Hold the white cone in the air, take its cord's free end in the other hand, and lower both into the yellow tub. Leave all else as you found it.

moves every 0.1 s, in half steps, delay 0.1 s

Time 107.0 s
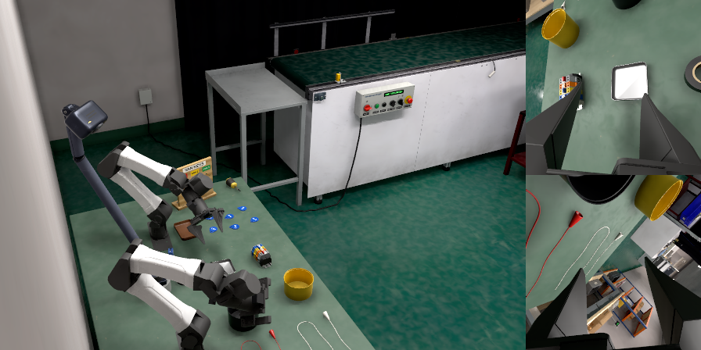C531 R499784540568561542496446584075 L457785624556563446419555480075

hold
R504500500498496499500
R508498502496492500500
R519496507489482498500
R532494512483470497500
R544494516477458496500
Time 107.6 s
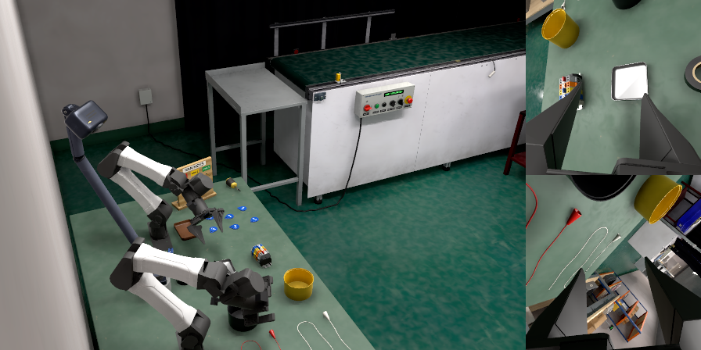C531 R501784541565562544489450586075 L457785624556563446419555480075

R552492519471448494500
R558492520467442492500
R563494519467440492497
R563498519467440492500
R565500520468440491496
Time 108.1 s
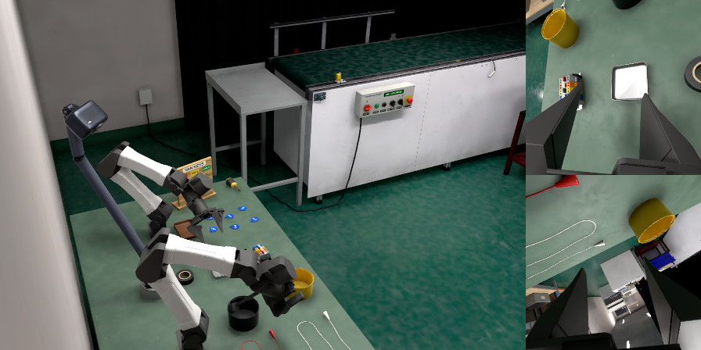C531 R516782546545572553446474580072 L457785624556563446419555480075

R568504519469440489500
R571508521469438489495
R575514523472436488500
R575520523474436489495
R572530524474436489500
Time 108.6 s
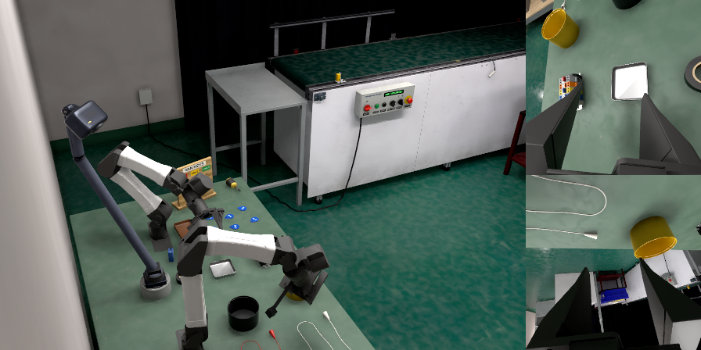C531 R531784550527580553414495551058 L457785624556563446419555480075

R567540523476434490495
R561552522478434490500
R556558519483436490496
R546558516484442491500
R535550511488452493495
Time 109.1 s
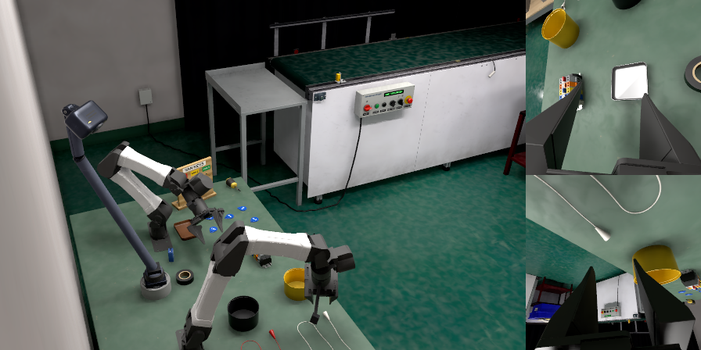C531 R547796556507588547400509497049 L457785624556563446419555480075

R524538507490464497500
R514528504494476499500
R509516501498486499500
R503508499
hold
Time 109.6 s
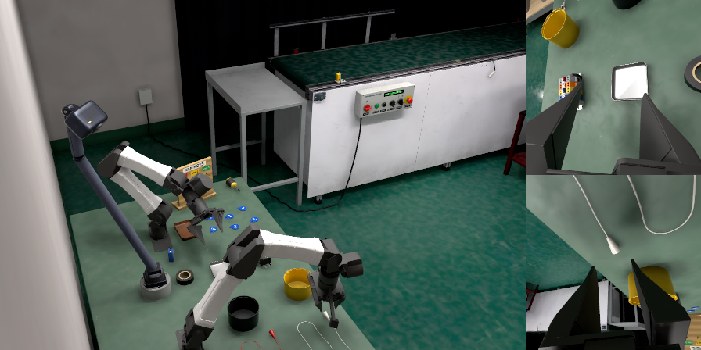C531 R550801557500590544403511478044 L457785624556563446419555480075

hold
R500504500500498500496
R500510504
R501520510504498500496
R503534515506498501500
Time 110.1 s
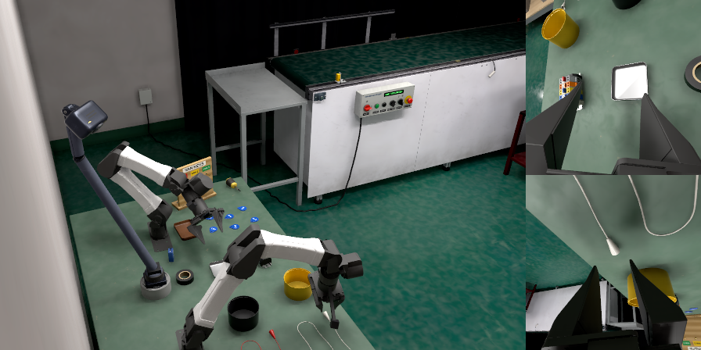C531 R550803557500590545403511477036 L457785624556563446419555480075

R502546520511496502496
R503548518
R503542515504496500496
R502532508503498499500
R499522506
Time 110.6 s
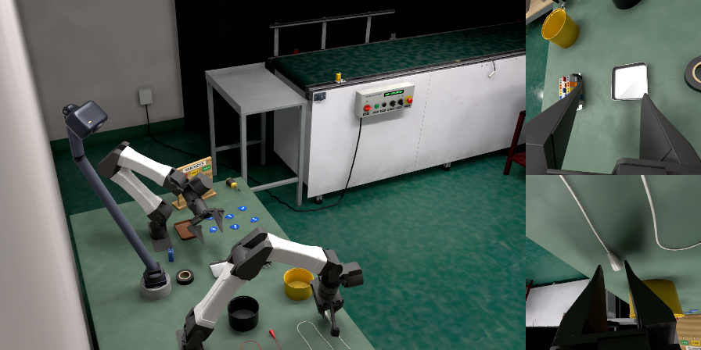C531 R551812560498587549404511476028 L457785624556563446419555480075

R499514506
hold
hold
R499502502500500500472
hold
hold
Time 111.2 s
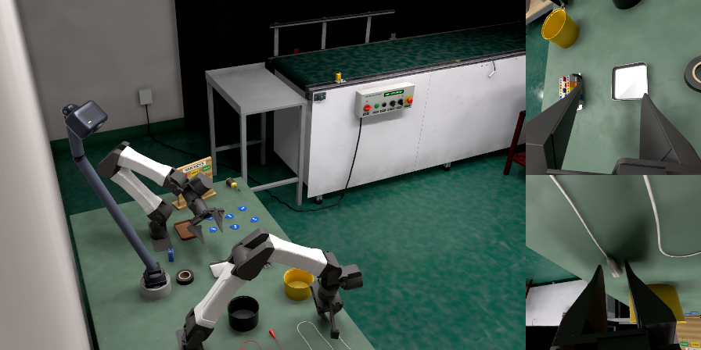C531 R550814561498587549404511476015 L457785624556563446419555480075

hold
hold
hold
R496510502501500503528
hold
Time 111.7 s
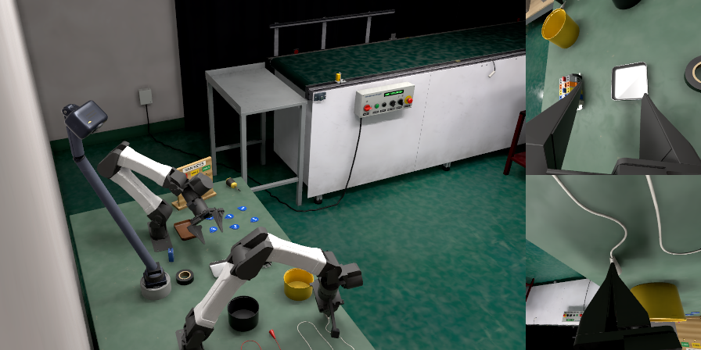C531 R551813561499587549404513476000 L457785624556563446419555480075

hold
hold
R494506503
R493508508
R493508512
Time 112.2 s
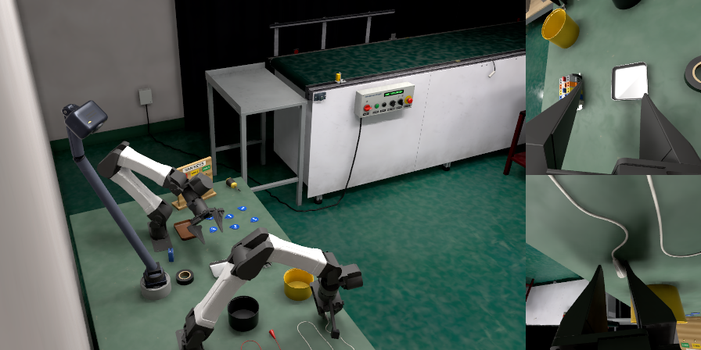C531 R551813561499587549404513476028 L457785624556563446419555480075

R493508517
R492512518
hold
hold
R490502517
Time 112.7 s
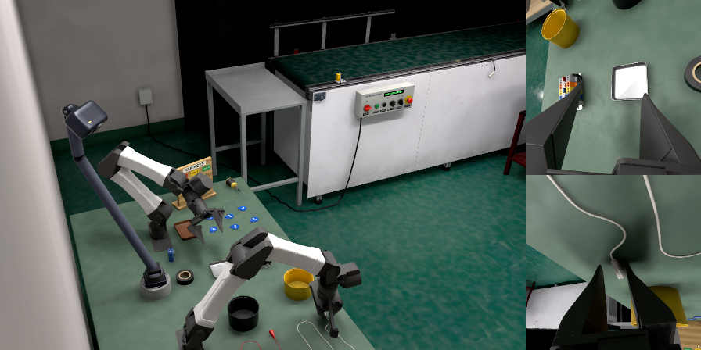C531 R550814561500588547404513476028 L457785624556563446419555480075

R490496517
R488498516
hold
R493506508
R493508508
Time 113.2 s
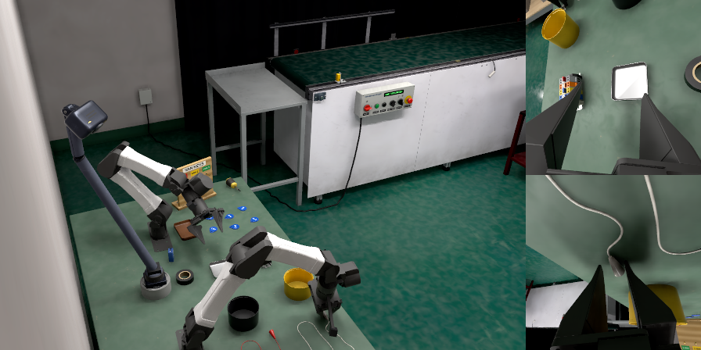C531 R550814562499588548404513476028 L457785624556563446419555480075

R493508508505500503472
hold
R506506510
hold
hold
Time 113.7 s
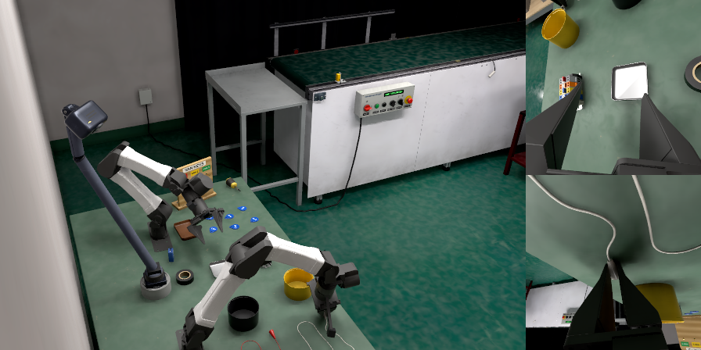C531 R548814563498587549403511476011 L457785624556563446419555480075

hold
R506494506
R505478508
R503450506501500494500
R501422505501502487500
R499400502504504474500
R498390499504506465500
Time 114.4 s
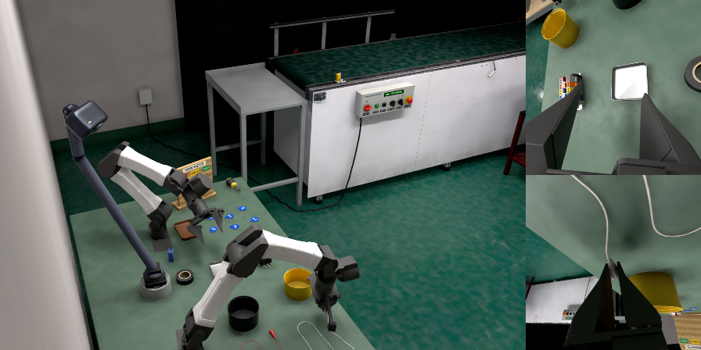C531 R549804564503587550404517477011 L457785624556563446419555480075

R492382493505508459500
R487380490505508459500
R479378485506510457500
R471376486508510458500
R463382483508510458500
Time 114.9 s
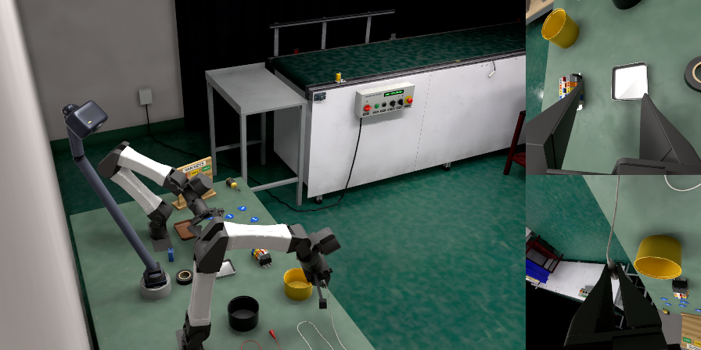C531 R546776562534578553414548484011 L457785624556563446419555480075

R456388484511510458500
R442394492513506459500
R429400502514502460500
R419408515517496459500
R416420525519490460500
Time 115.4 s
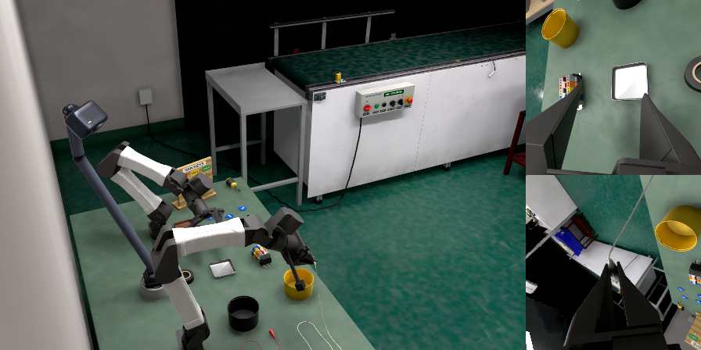C531 R533750560560556557435575494011 L457785624556563446419555480075

R410426538521484461500
R408432546524480463500
R408436550527476465500
R410438551529472466500
R410440551532470470500
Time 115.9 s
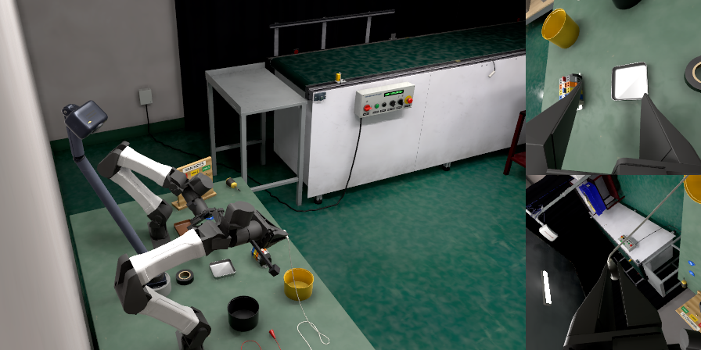C531 R512734570562524575461592503011 L457785624556563446419555480075

R410442551534468474500
R406442549536464475500
R403444547538462478500
R404440545539462481500 L501502494500502500500
R408434541540464487500 L501504487500506500500
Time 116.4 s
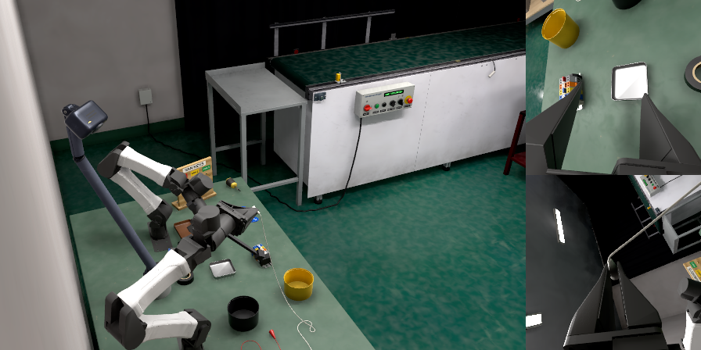C531 R493722581542493590476595519011 L457785624556563446419555480075

R411420541544464489500 L502506480505512496500
R418410537545466491500 L503506476509518489500
R426396531545468494500 L503506476518524478500
R437390524546474497500 L503506479525530469500
R452380514549478499500 L505506480530534462500
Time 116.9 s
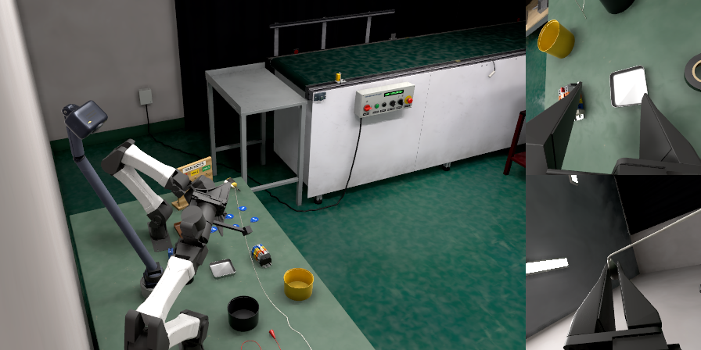C531 R471700590512455589474585546011 L457786619554562443422563495075

R468378507548484501500 L505506480532534458500
R485378498547490502500 L503506479532534458500
R494380494547494502500 L503504479534536458500
R497376489549494503500 L505504480534536458500
R498372487549494503500 L507504481533536459500
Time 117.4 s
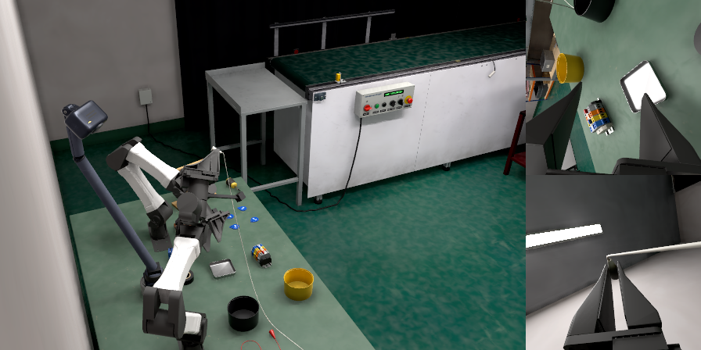C531 R466672591504425566468561572011 L458788615558559443451580533075

R500372484549494503500 L507504481533536459500
R503374483549494503500 L505502480532536458500
R504376481545492503500 L502504480532534458500
R505378484538492502500 L501504482533534456500
R503390488527496502500 L501504482533534456500
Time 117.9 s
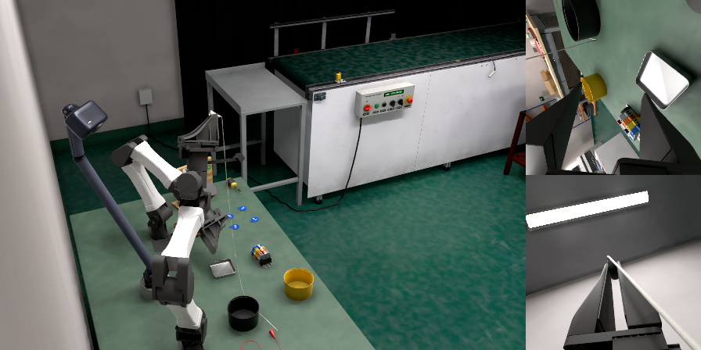C531 R466645588504407536463532587011 L459789610560555441487579560075

R502410492 L502504480533534456500
R503428495 L503504479533534456500
R502442497 L503504479533534456500
R501454498 L503504479531534455500
R501462498 L502506480530532457500
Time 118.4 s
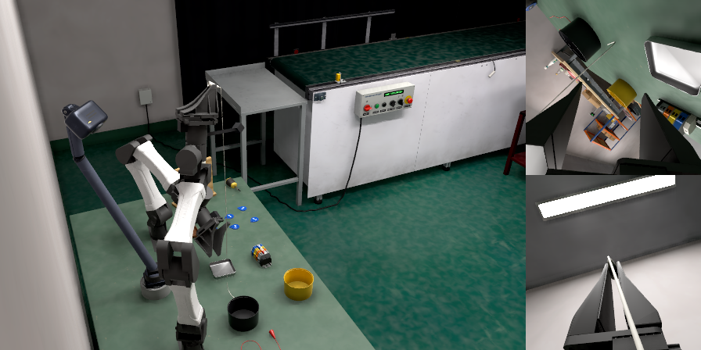C531 R467623586504403525461522590011 L459790606561549438535553577075

R503466499500502500500 L502506480530530457500
R503470499 L502506480530530457500
R503472499 L503504483526528460500
R502472497 L502502485523524465500
R502472497 L501500487520518470500
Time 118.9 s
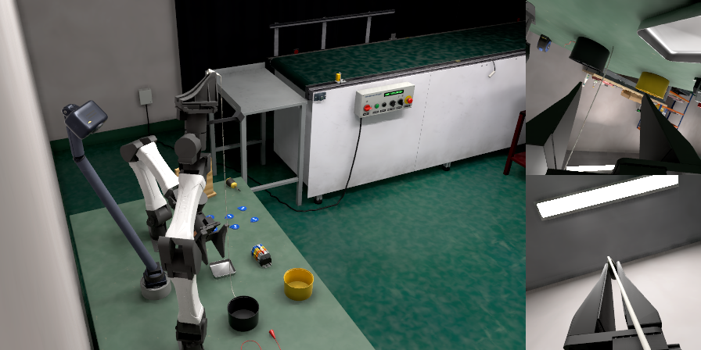C531 R467616585504403525462522590011 L460791602561544435564522574075

R501472498 L502500489516514477500
R502468501 L501502491510510483500
R500462500 L500504496506506490500
R501462498499502502500 L501502498503504495500
R501472498
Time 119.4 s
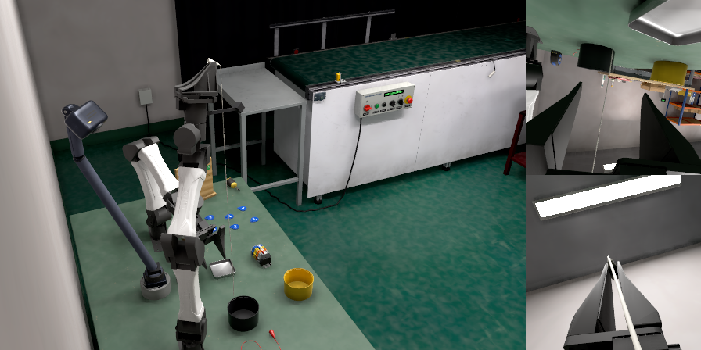C531 R467609585505403525462522590011 L460792599562541433573501568075

R501484498
hold
hold
hold
hold
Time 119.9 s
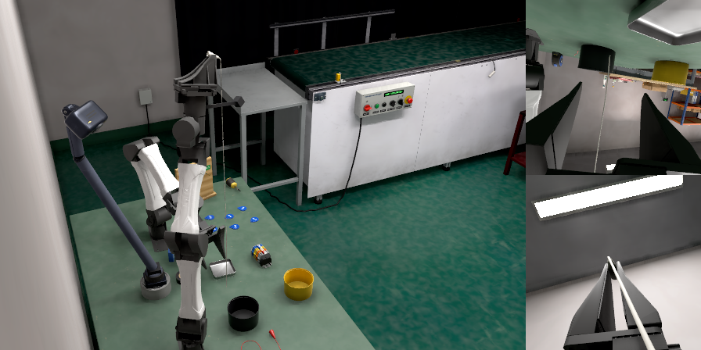C531 R467605585505403526463522590011 L460792599561541432574501567075

hold
hold
hold
hold
hold
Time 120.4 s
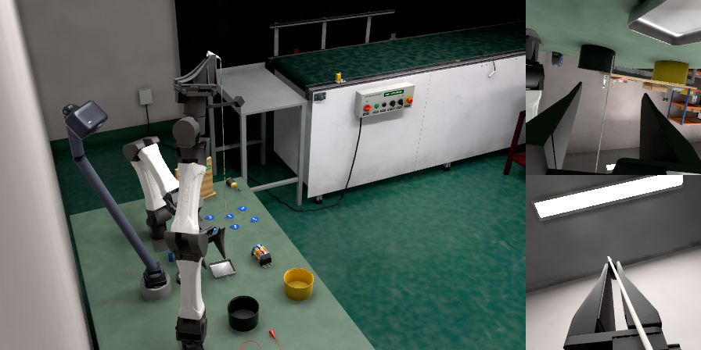C531 R467605585505403526463522590011 L460792599561541432574501567075

hold
hold
hold
hold
hold
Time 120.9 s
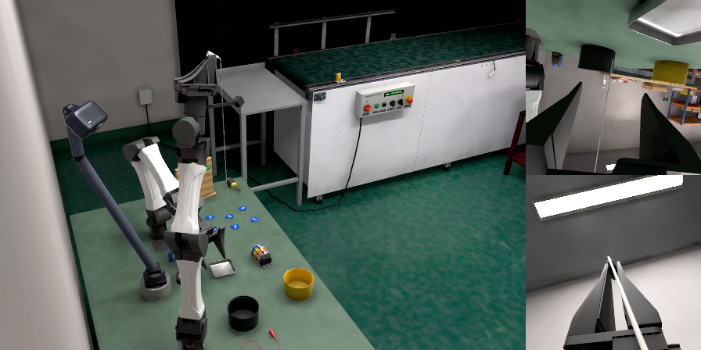C531 R467605585505403526463522590011 L460792599561541432574501567075

hold
hold
hold
hold
hold
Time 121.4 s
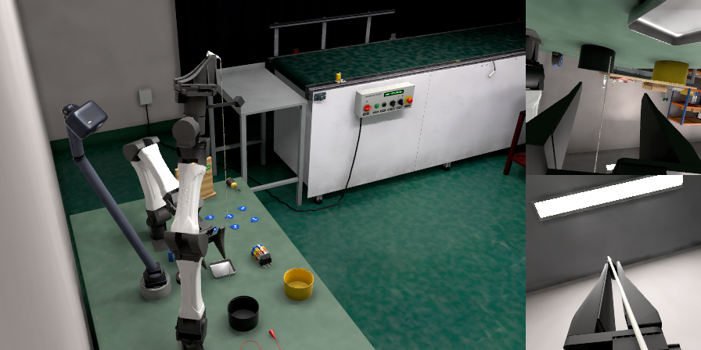C531 R467605585505403526463522590011 L460792599561541432574501567075

hold
hold
hold
hold
hold
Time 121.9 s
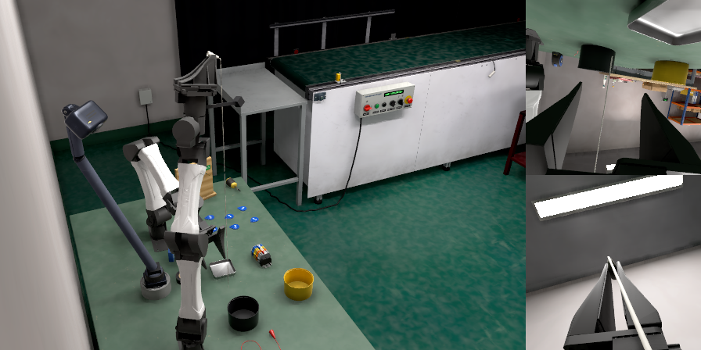C531 R467605585505403526463522590011 L460792599561541432574501567075

L505502491499500497500
L511504481499498497497
L525508466497498498500
L537510452494496499495
L545514443494496499500
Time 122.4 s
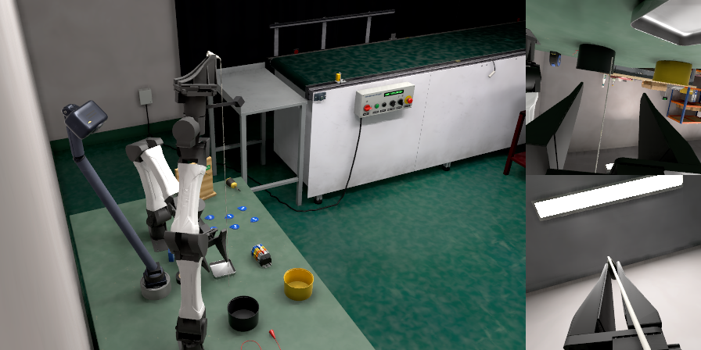C531 R467605585505403526463522590011 L464793594562539433573501568067

L545516439494496499494
L542516444495496497500
L540516452495496497495
L529512466
L520506477497498501500
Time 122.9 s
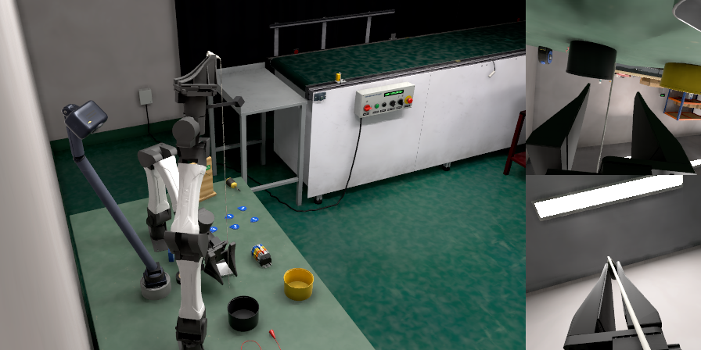C531 R467605585505403526463522590011 L473797582565536433571502570056

hold
hold
L501500498
L501500498498500499460
L503498499498500499460
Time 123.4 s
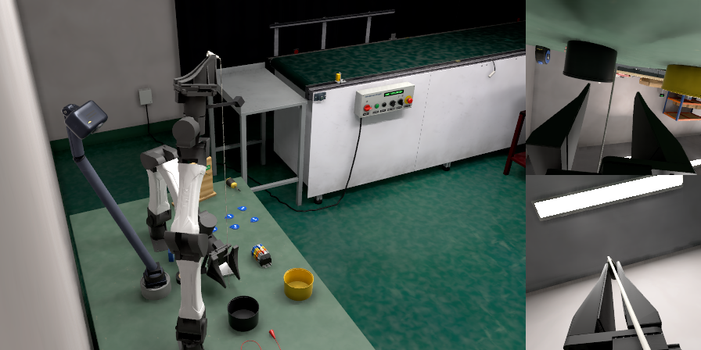C531 R467605585505403526463522590011 L474797581565536433571503570056

L501498498500500500460
L501498498500500500468
hold
hold
L500500500
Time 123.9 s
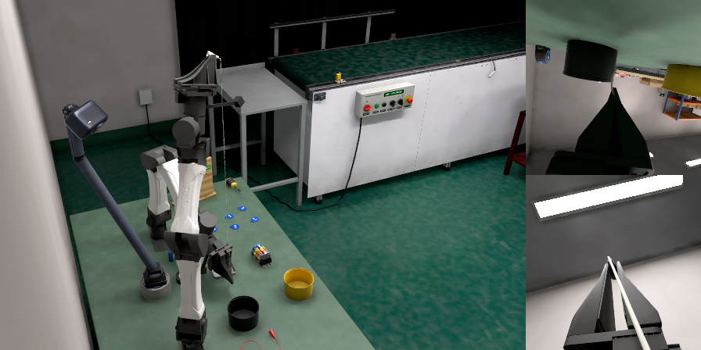C531 R467605585505403526463522590011 L474797581565535433571503570000

hold
hold
hold
hold
hold
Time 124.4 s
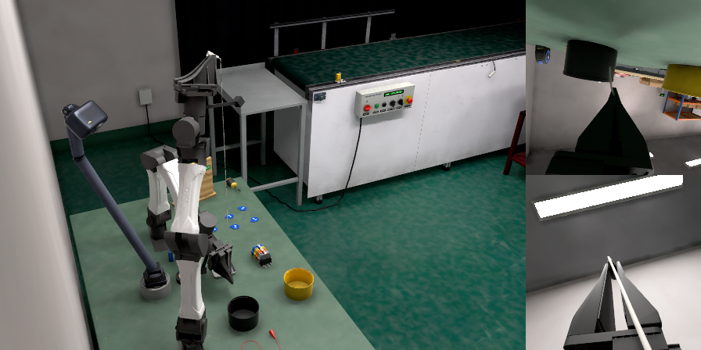C531 R467605585505403526463522590011 L474797581565535433571503570000

hold
hold
hold
hold
hold
hold
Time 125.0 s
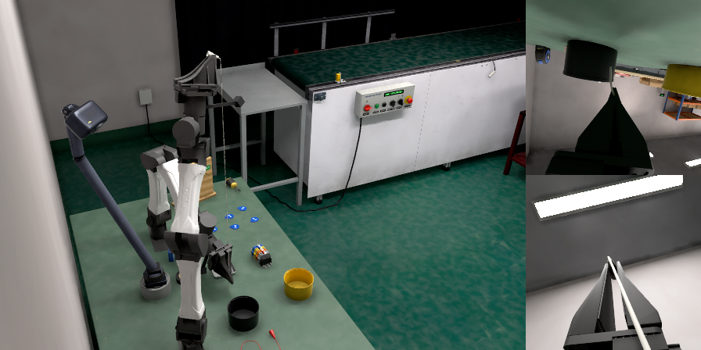C531 R467605585505403526463522590011 L474797581565535433571503570000

hold
R502500501
R511504502498504499500 L498498499
R520508502496508500500 L497494501
R536516505492516502500 L494484503
R554524506488522505500 L491474507
R575532511485528505500 L493464508500498500500
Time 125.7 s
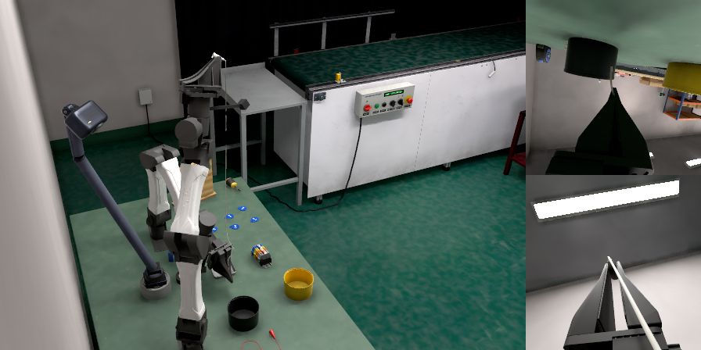C531 R474608586509405530471526592011 L473794581565535433571503570000

R591538512483532506500 L500454512
R602542511481536509500 L515446514500496500500
R610544511481536512500 L530440513500494500500
R617542513481534512500 L548434517500490500500
R622540514481530512500 L562430518500488500500
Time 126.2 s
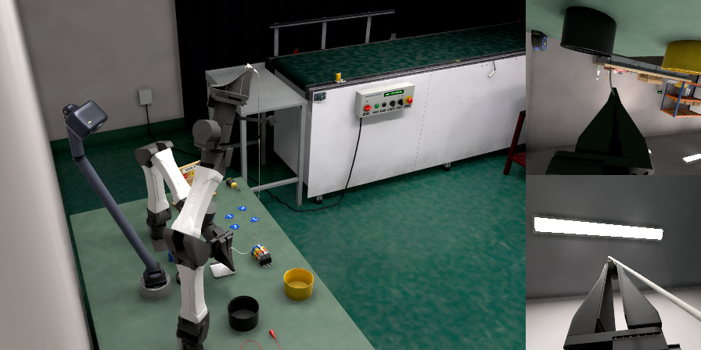C531 R494616589523411538492538592011 L477783584567535435569503573000

R621544511480528514500 L578430518500486500500
R614546507482526515500 L589430515500484500500
R600542503485522514500 L599436514500484500500
R587536502487516513500 L603442514500484500500
R568528503489512510500 L606454513500484500500
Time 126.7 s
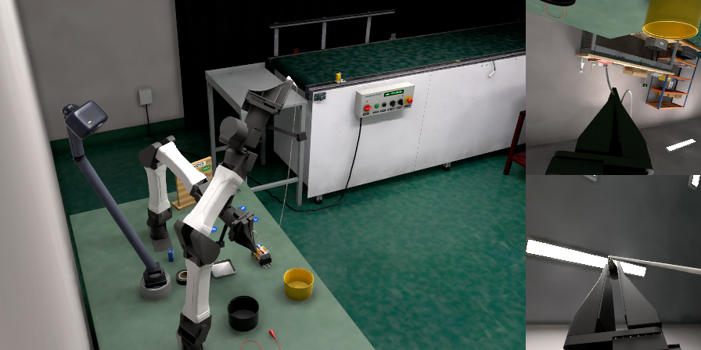C531 R522627591542421544507551586011 L499766588575534444559503581000

R553522505493508508500 L607462514499486502500
R530516504495506504500 L601476510499486502500
R514514504497502505500 L591484507500488500500
R506522501495498509500 L575492507500490500500
R503534499491496516500 L554496506500492500500
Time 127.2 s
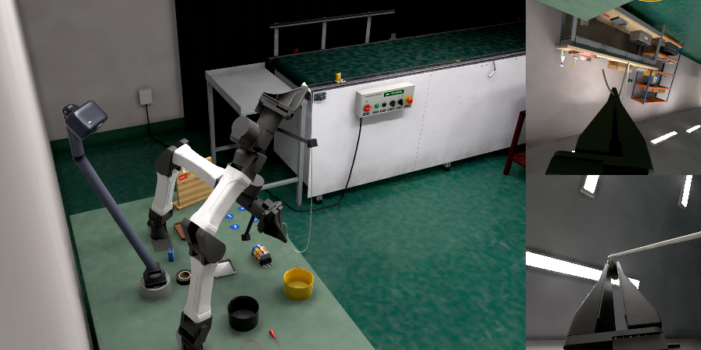C531 R529631592548425546507556583011 L521760590581534452550504587000

R499554502487494522500 L536502505
R501576503483494532500 L521508503501496503500
R505596503480492542500 L509516501
R506608501477492547500 L503520499
R507616504477492551500 L502526501501500503500
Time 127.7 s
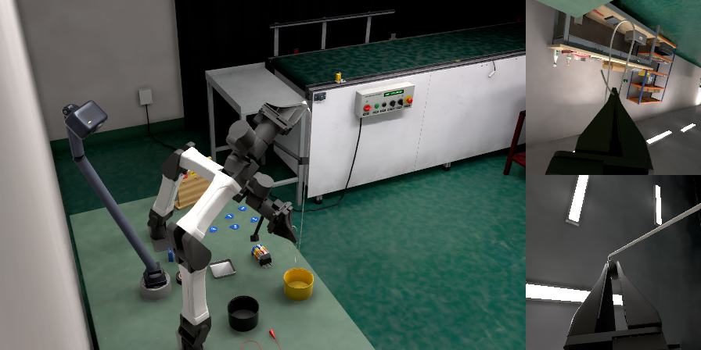C531 R529646592560444557489565576011 L526761590582535454547504588000

R508622502476494553500 L504532500
R511624502477496554500 L504540498501500503500
R512628500479498552500 L502544497501500503500
R511628502477500554500 L503548499502500504500
R507624500479500552500 L504550500502500504500
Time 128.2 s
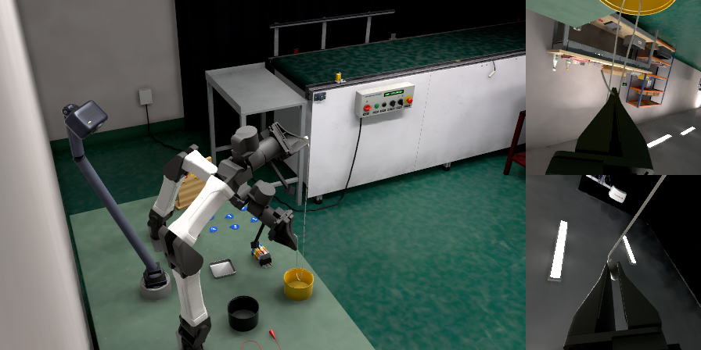C531 R532675593573484566458566562011 L526770590581537455547504588000

R507624500480502553500 L504550500502500504500
R509628501479504555500 L505552499
R509628501479506555500 L504552498501500503500
R508628498479508555500 L504552498502500504500
R509626496480510553500 L504550498502500504500
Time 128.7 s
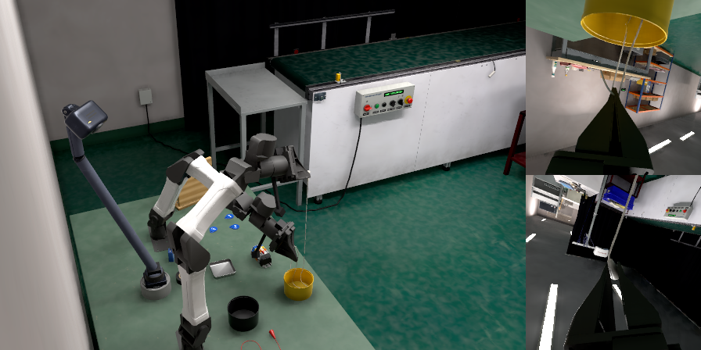C531 R534704593572528563433552553011 L527782590580540455547503588000

R511626497479512552500 L505548499502500504500
R508626498479514552500 L504544500
R504626498479514552500 L503540502501500503500
R502630497479516552500 L504536500501500503500
R503630495478518550500 L505530499
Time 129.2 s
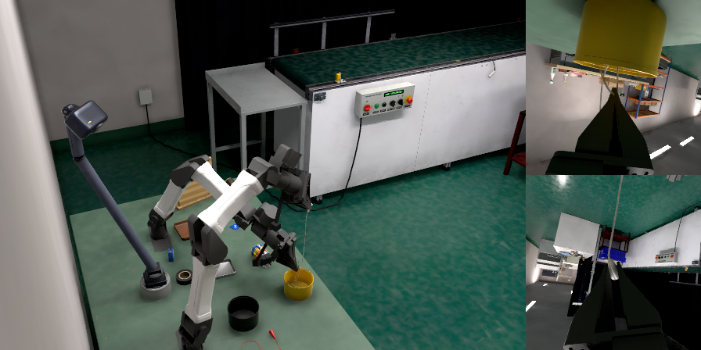C531 R536737592556569546421528554011 L528793590579543456547503588000

R502622497478518545500 L504524498
R502610497478516541500 L503516499
R503586499483512532500 L500510500
R503564499488510525500
R500538500491508516500 L500504500
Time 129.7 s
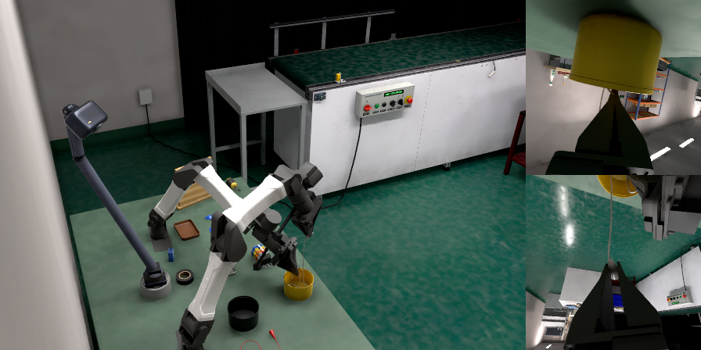C531 R537760592536589529421513560011 L528796590579544456547503588000

R500522500495504509500
R501510498
hold
hold
hold
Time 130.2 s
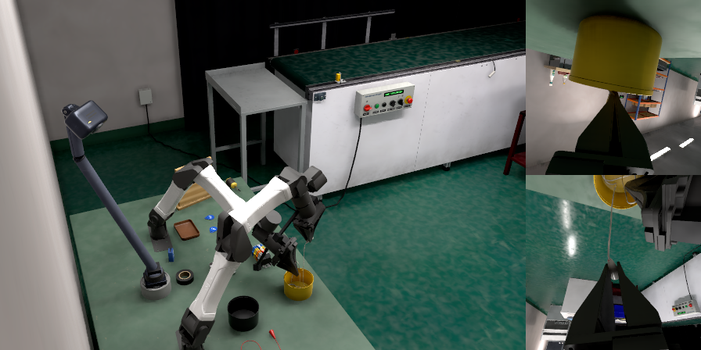C531 R537762592533590526422511561011 L528796590579544456547503588000

hold
hold
hold
hold
hold
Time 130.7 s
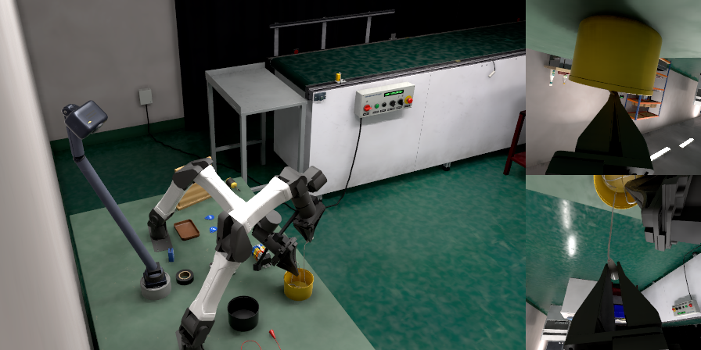C531 R537762592533591526422511561011 L528796590579544456547503588000

hold
hold
hold
hold
hold
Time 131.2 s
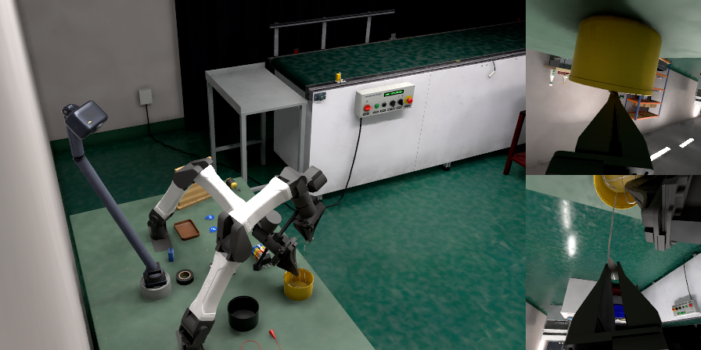C531 R537762592533591526422511561011 L528796590579544456547503588000

hold
hold
hold
hold
hold
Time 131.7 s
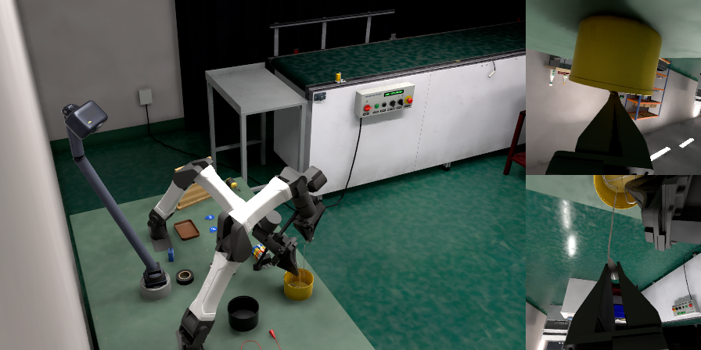C531 R537762592533591526422511561011 L528796590579544456547503588000

hold
hold
hold
hold
hold
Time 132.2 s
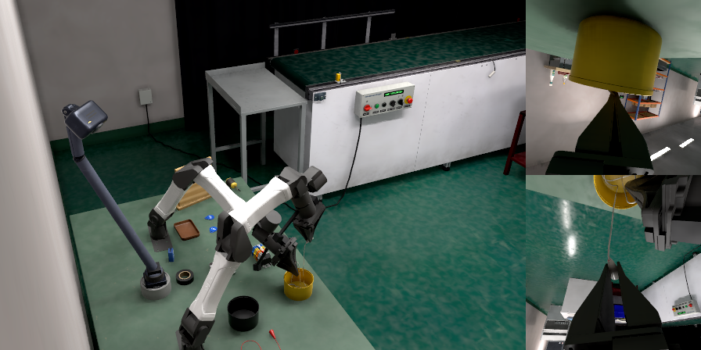C531 R537762592533591526422511561011 L528796590579544456547503588000

hold
hold
L501502498499500502526
hold
hold
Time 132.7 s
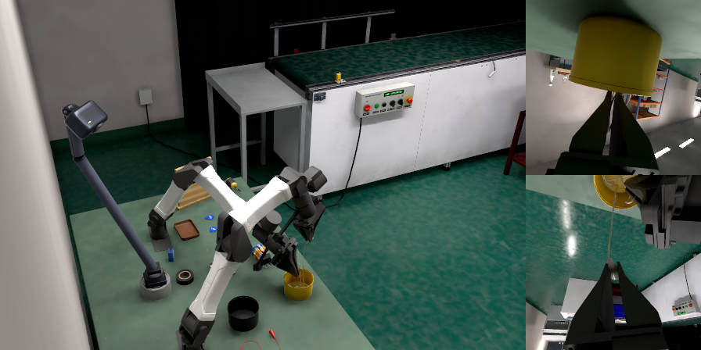C531 R537762592533591526422511561011 L529796589579544456547504588026

hold
hold
hold
R498504499 L496498502502502501500
R497512498 L491488504504502505500
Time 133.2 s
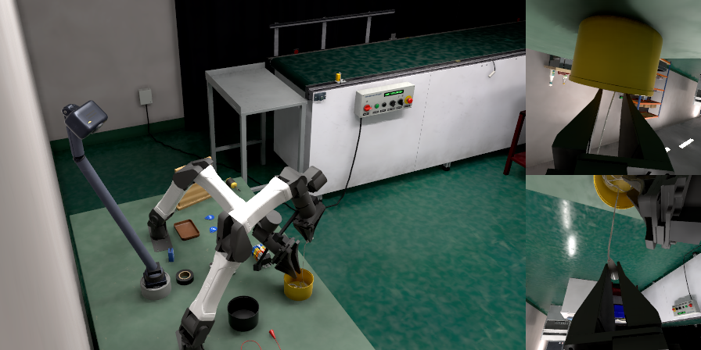C531 R536763592533591526422511561011 L528796589578544456547504588026

R495524497502500501500 L480474511506502510500
R492538498503500502500 L465456521510502515500
R487556499505500503500 L442446531514502520507
R482572499505500503500 L424446543516502524500
R480588498507498504500 L410454554517502526513
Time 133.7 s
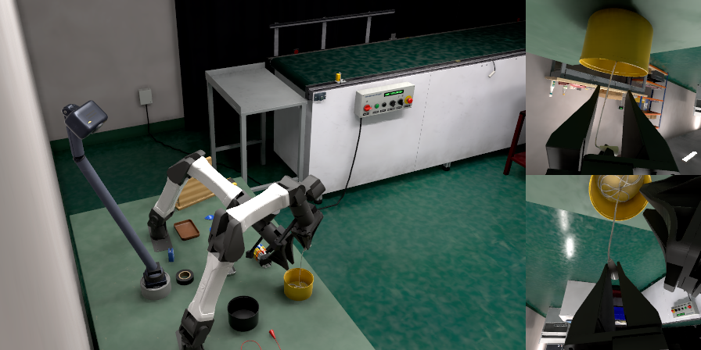C531 R534771592532591528421509561011 L520788594572555459548503588033

R480600498506498506500 L403458562519504527500
R480608498508498507500 L399462561519504527512
R484608495508498507500 L397464560519504527500
R488600493507498504500 L405466558516502524513
R494588494505498503500 L419472550514502520500
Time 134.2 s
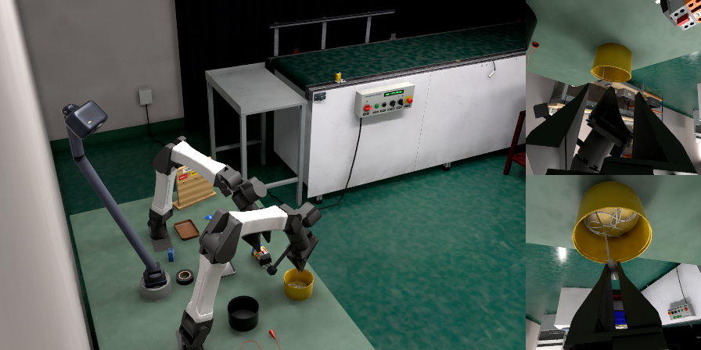C531 R530797591527590534420501560011 L496778608556576467550500586071

R498574496505498503500 L440478539510502515504
R498560499 L458484524507502511500
R497546501502498504500 L476488514
R499532502 L489494507
R499520502
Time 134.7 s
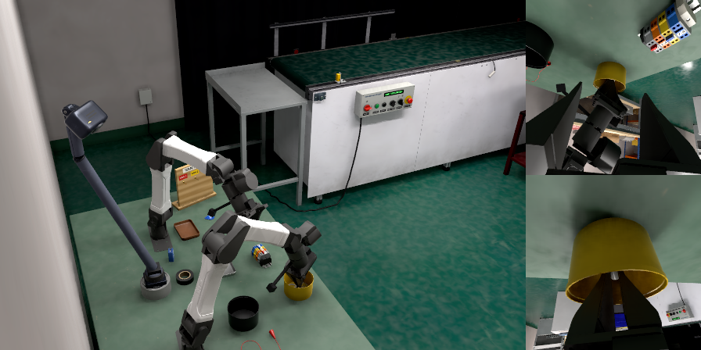C531 R530809590525590537419498559011 L487775614550582471551500586075

R500510500
hold
hold
R502502501500500500511
hold
R502500501
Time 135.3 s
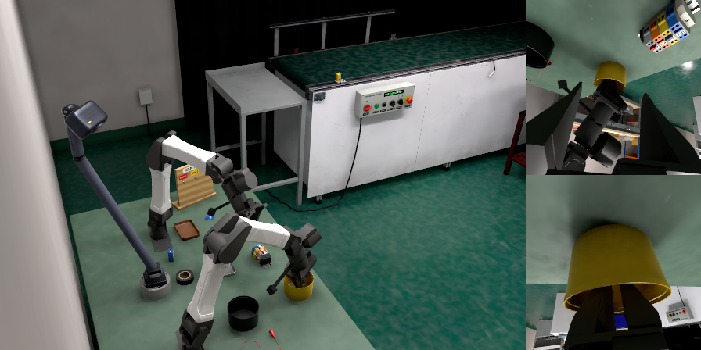C531 R530811590524590536419498559017 L487775614550582471551500586075

hold
R502498501
R500490500
R500480500
R500460500
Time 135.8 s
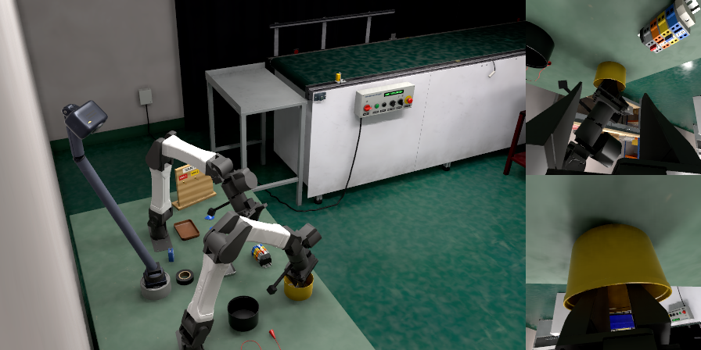C531 R530811591524590536419498559022 L487775614550582471551500586075

R498440499
R499418490
R496406479500502500503
R487406460500510500500
R477414440497516501518
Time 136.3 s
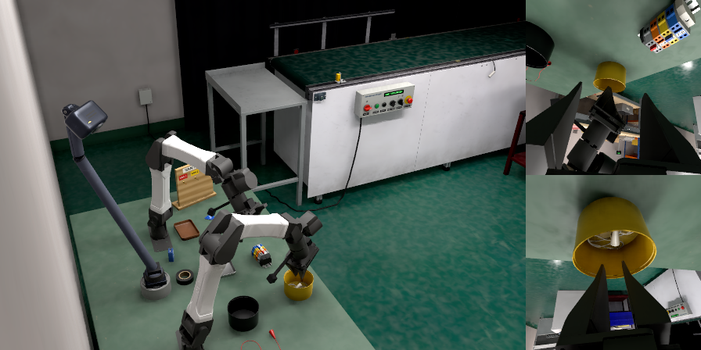C531 R530794588525590536420498560025 L487775614550582471551500586075

R472424430497518501500
R471434427497518501517
R475446436497516501500
R478460450497514501516
R485472466498510499500
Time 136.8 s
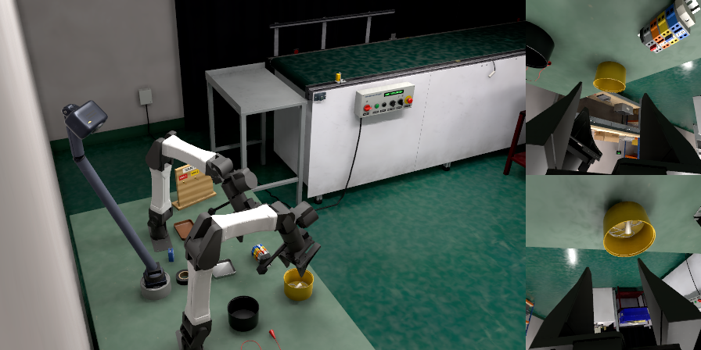C531 R524779574529590531428499569059 L487775614550582471551500586075

R492482479498506499500
R495492488
hold
hold
hold
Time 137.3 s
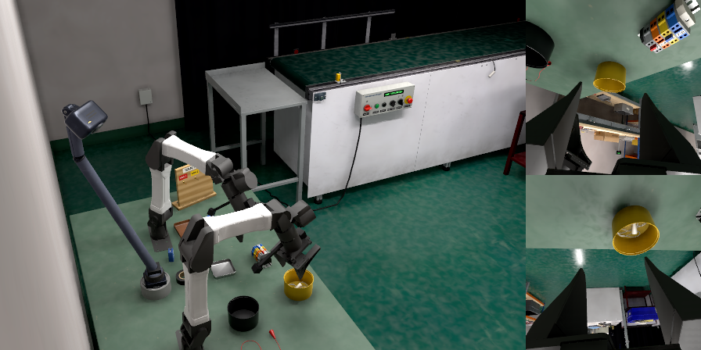C531 R522775569531591529431500573075 L487775614550582471551500586075

hold
hold
hold
R498498499
hold
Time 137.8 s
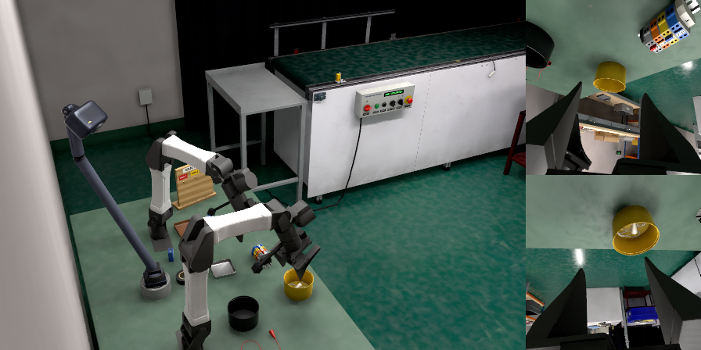C531 R522775569531591529431500573075 L487775614550582471551500586075

hold
hold
hold
hold
hold
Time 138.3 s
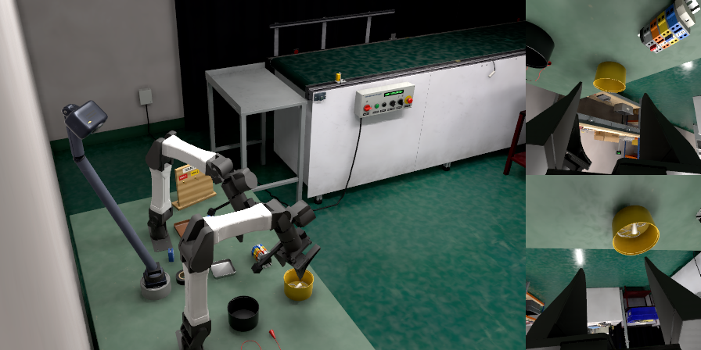C531 R522775569531591529431500573075 L487775614550582471551500586075

done
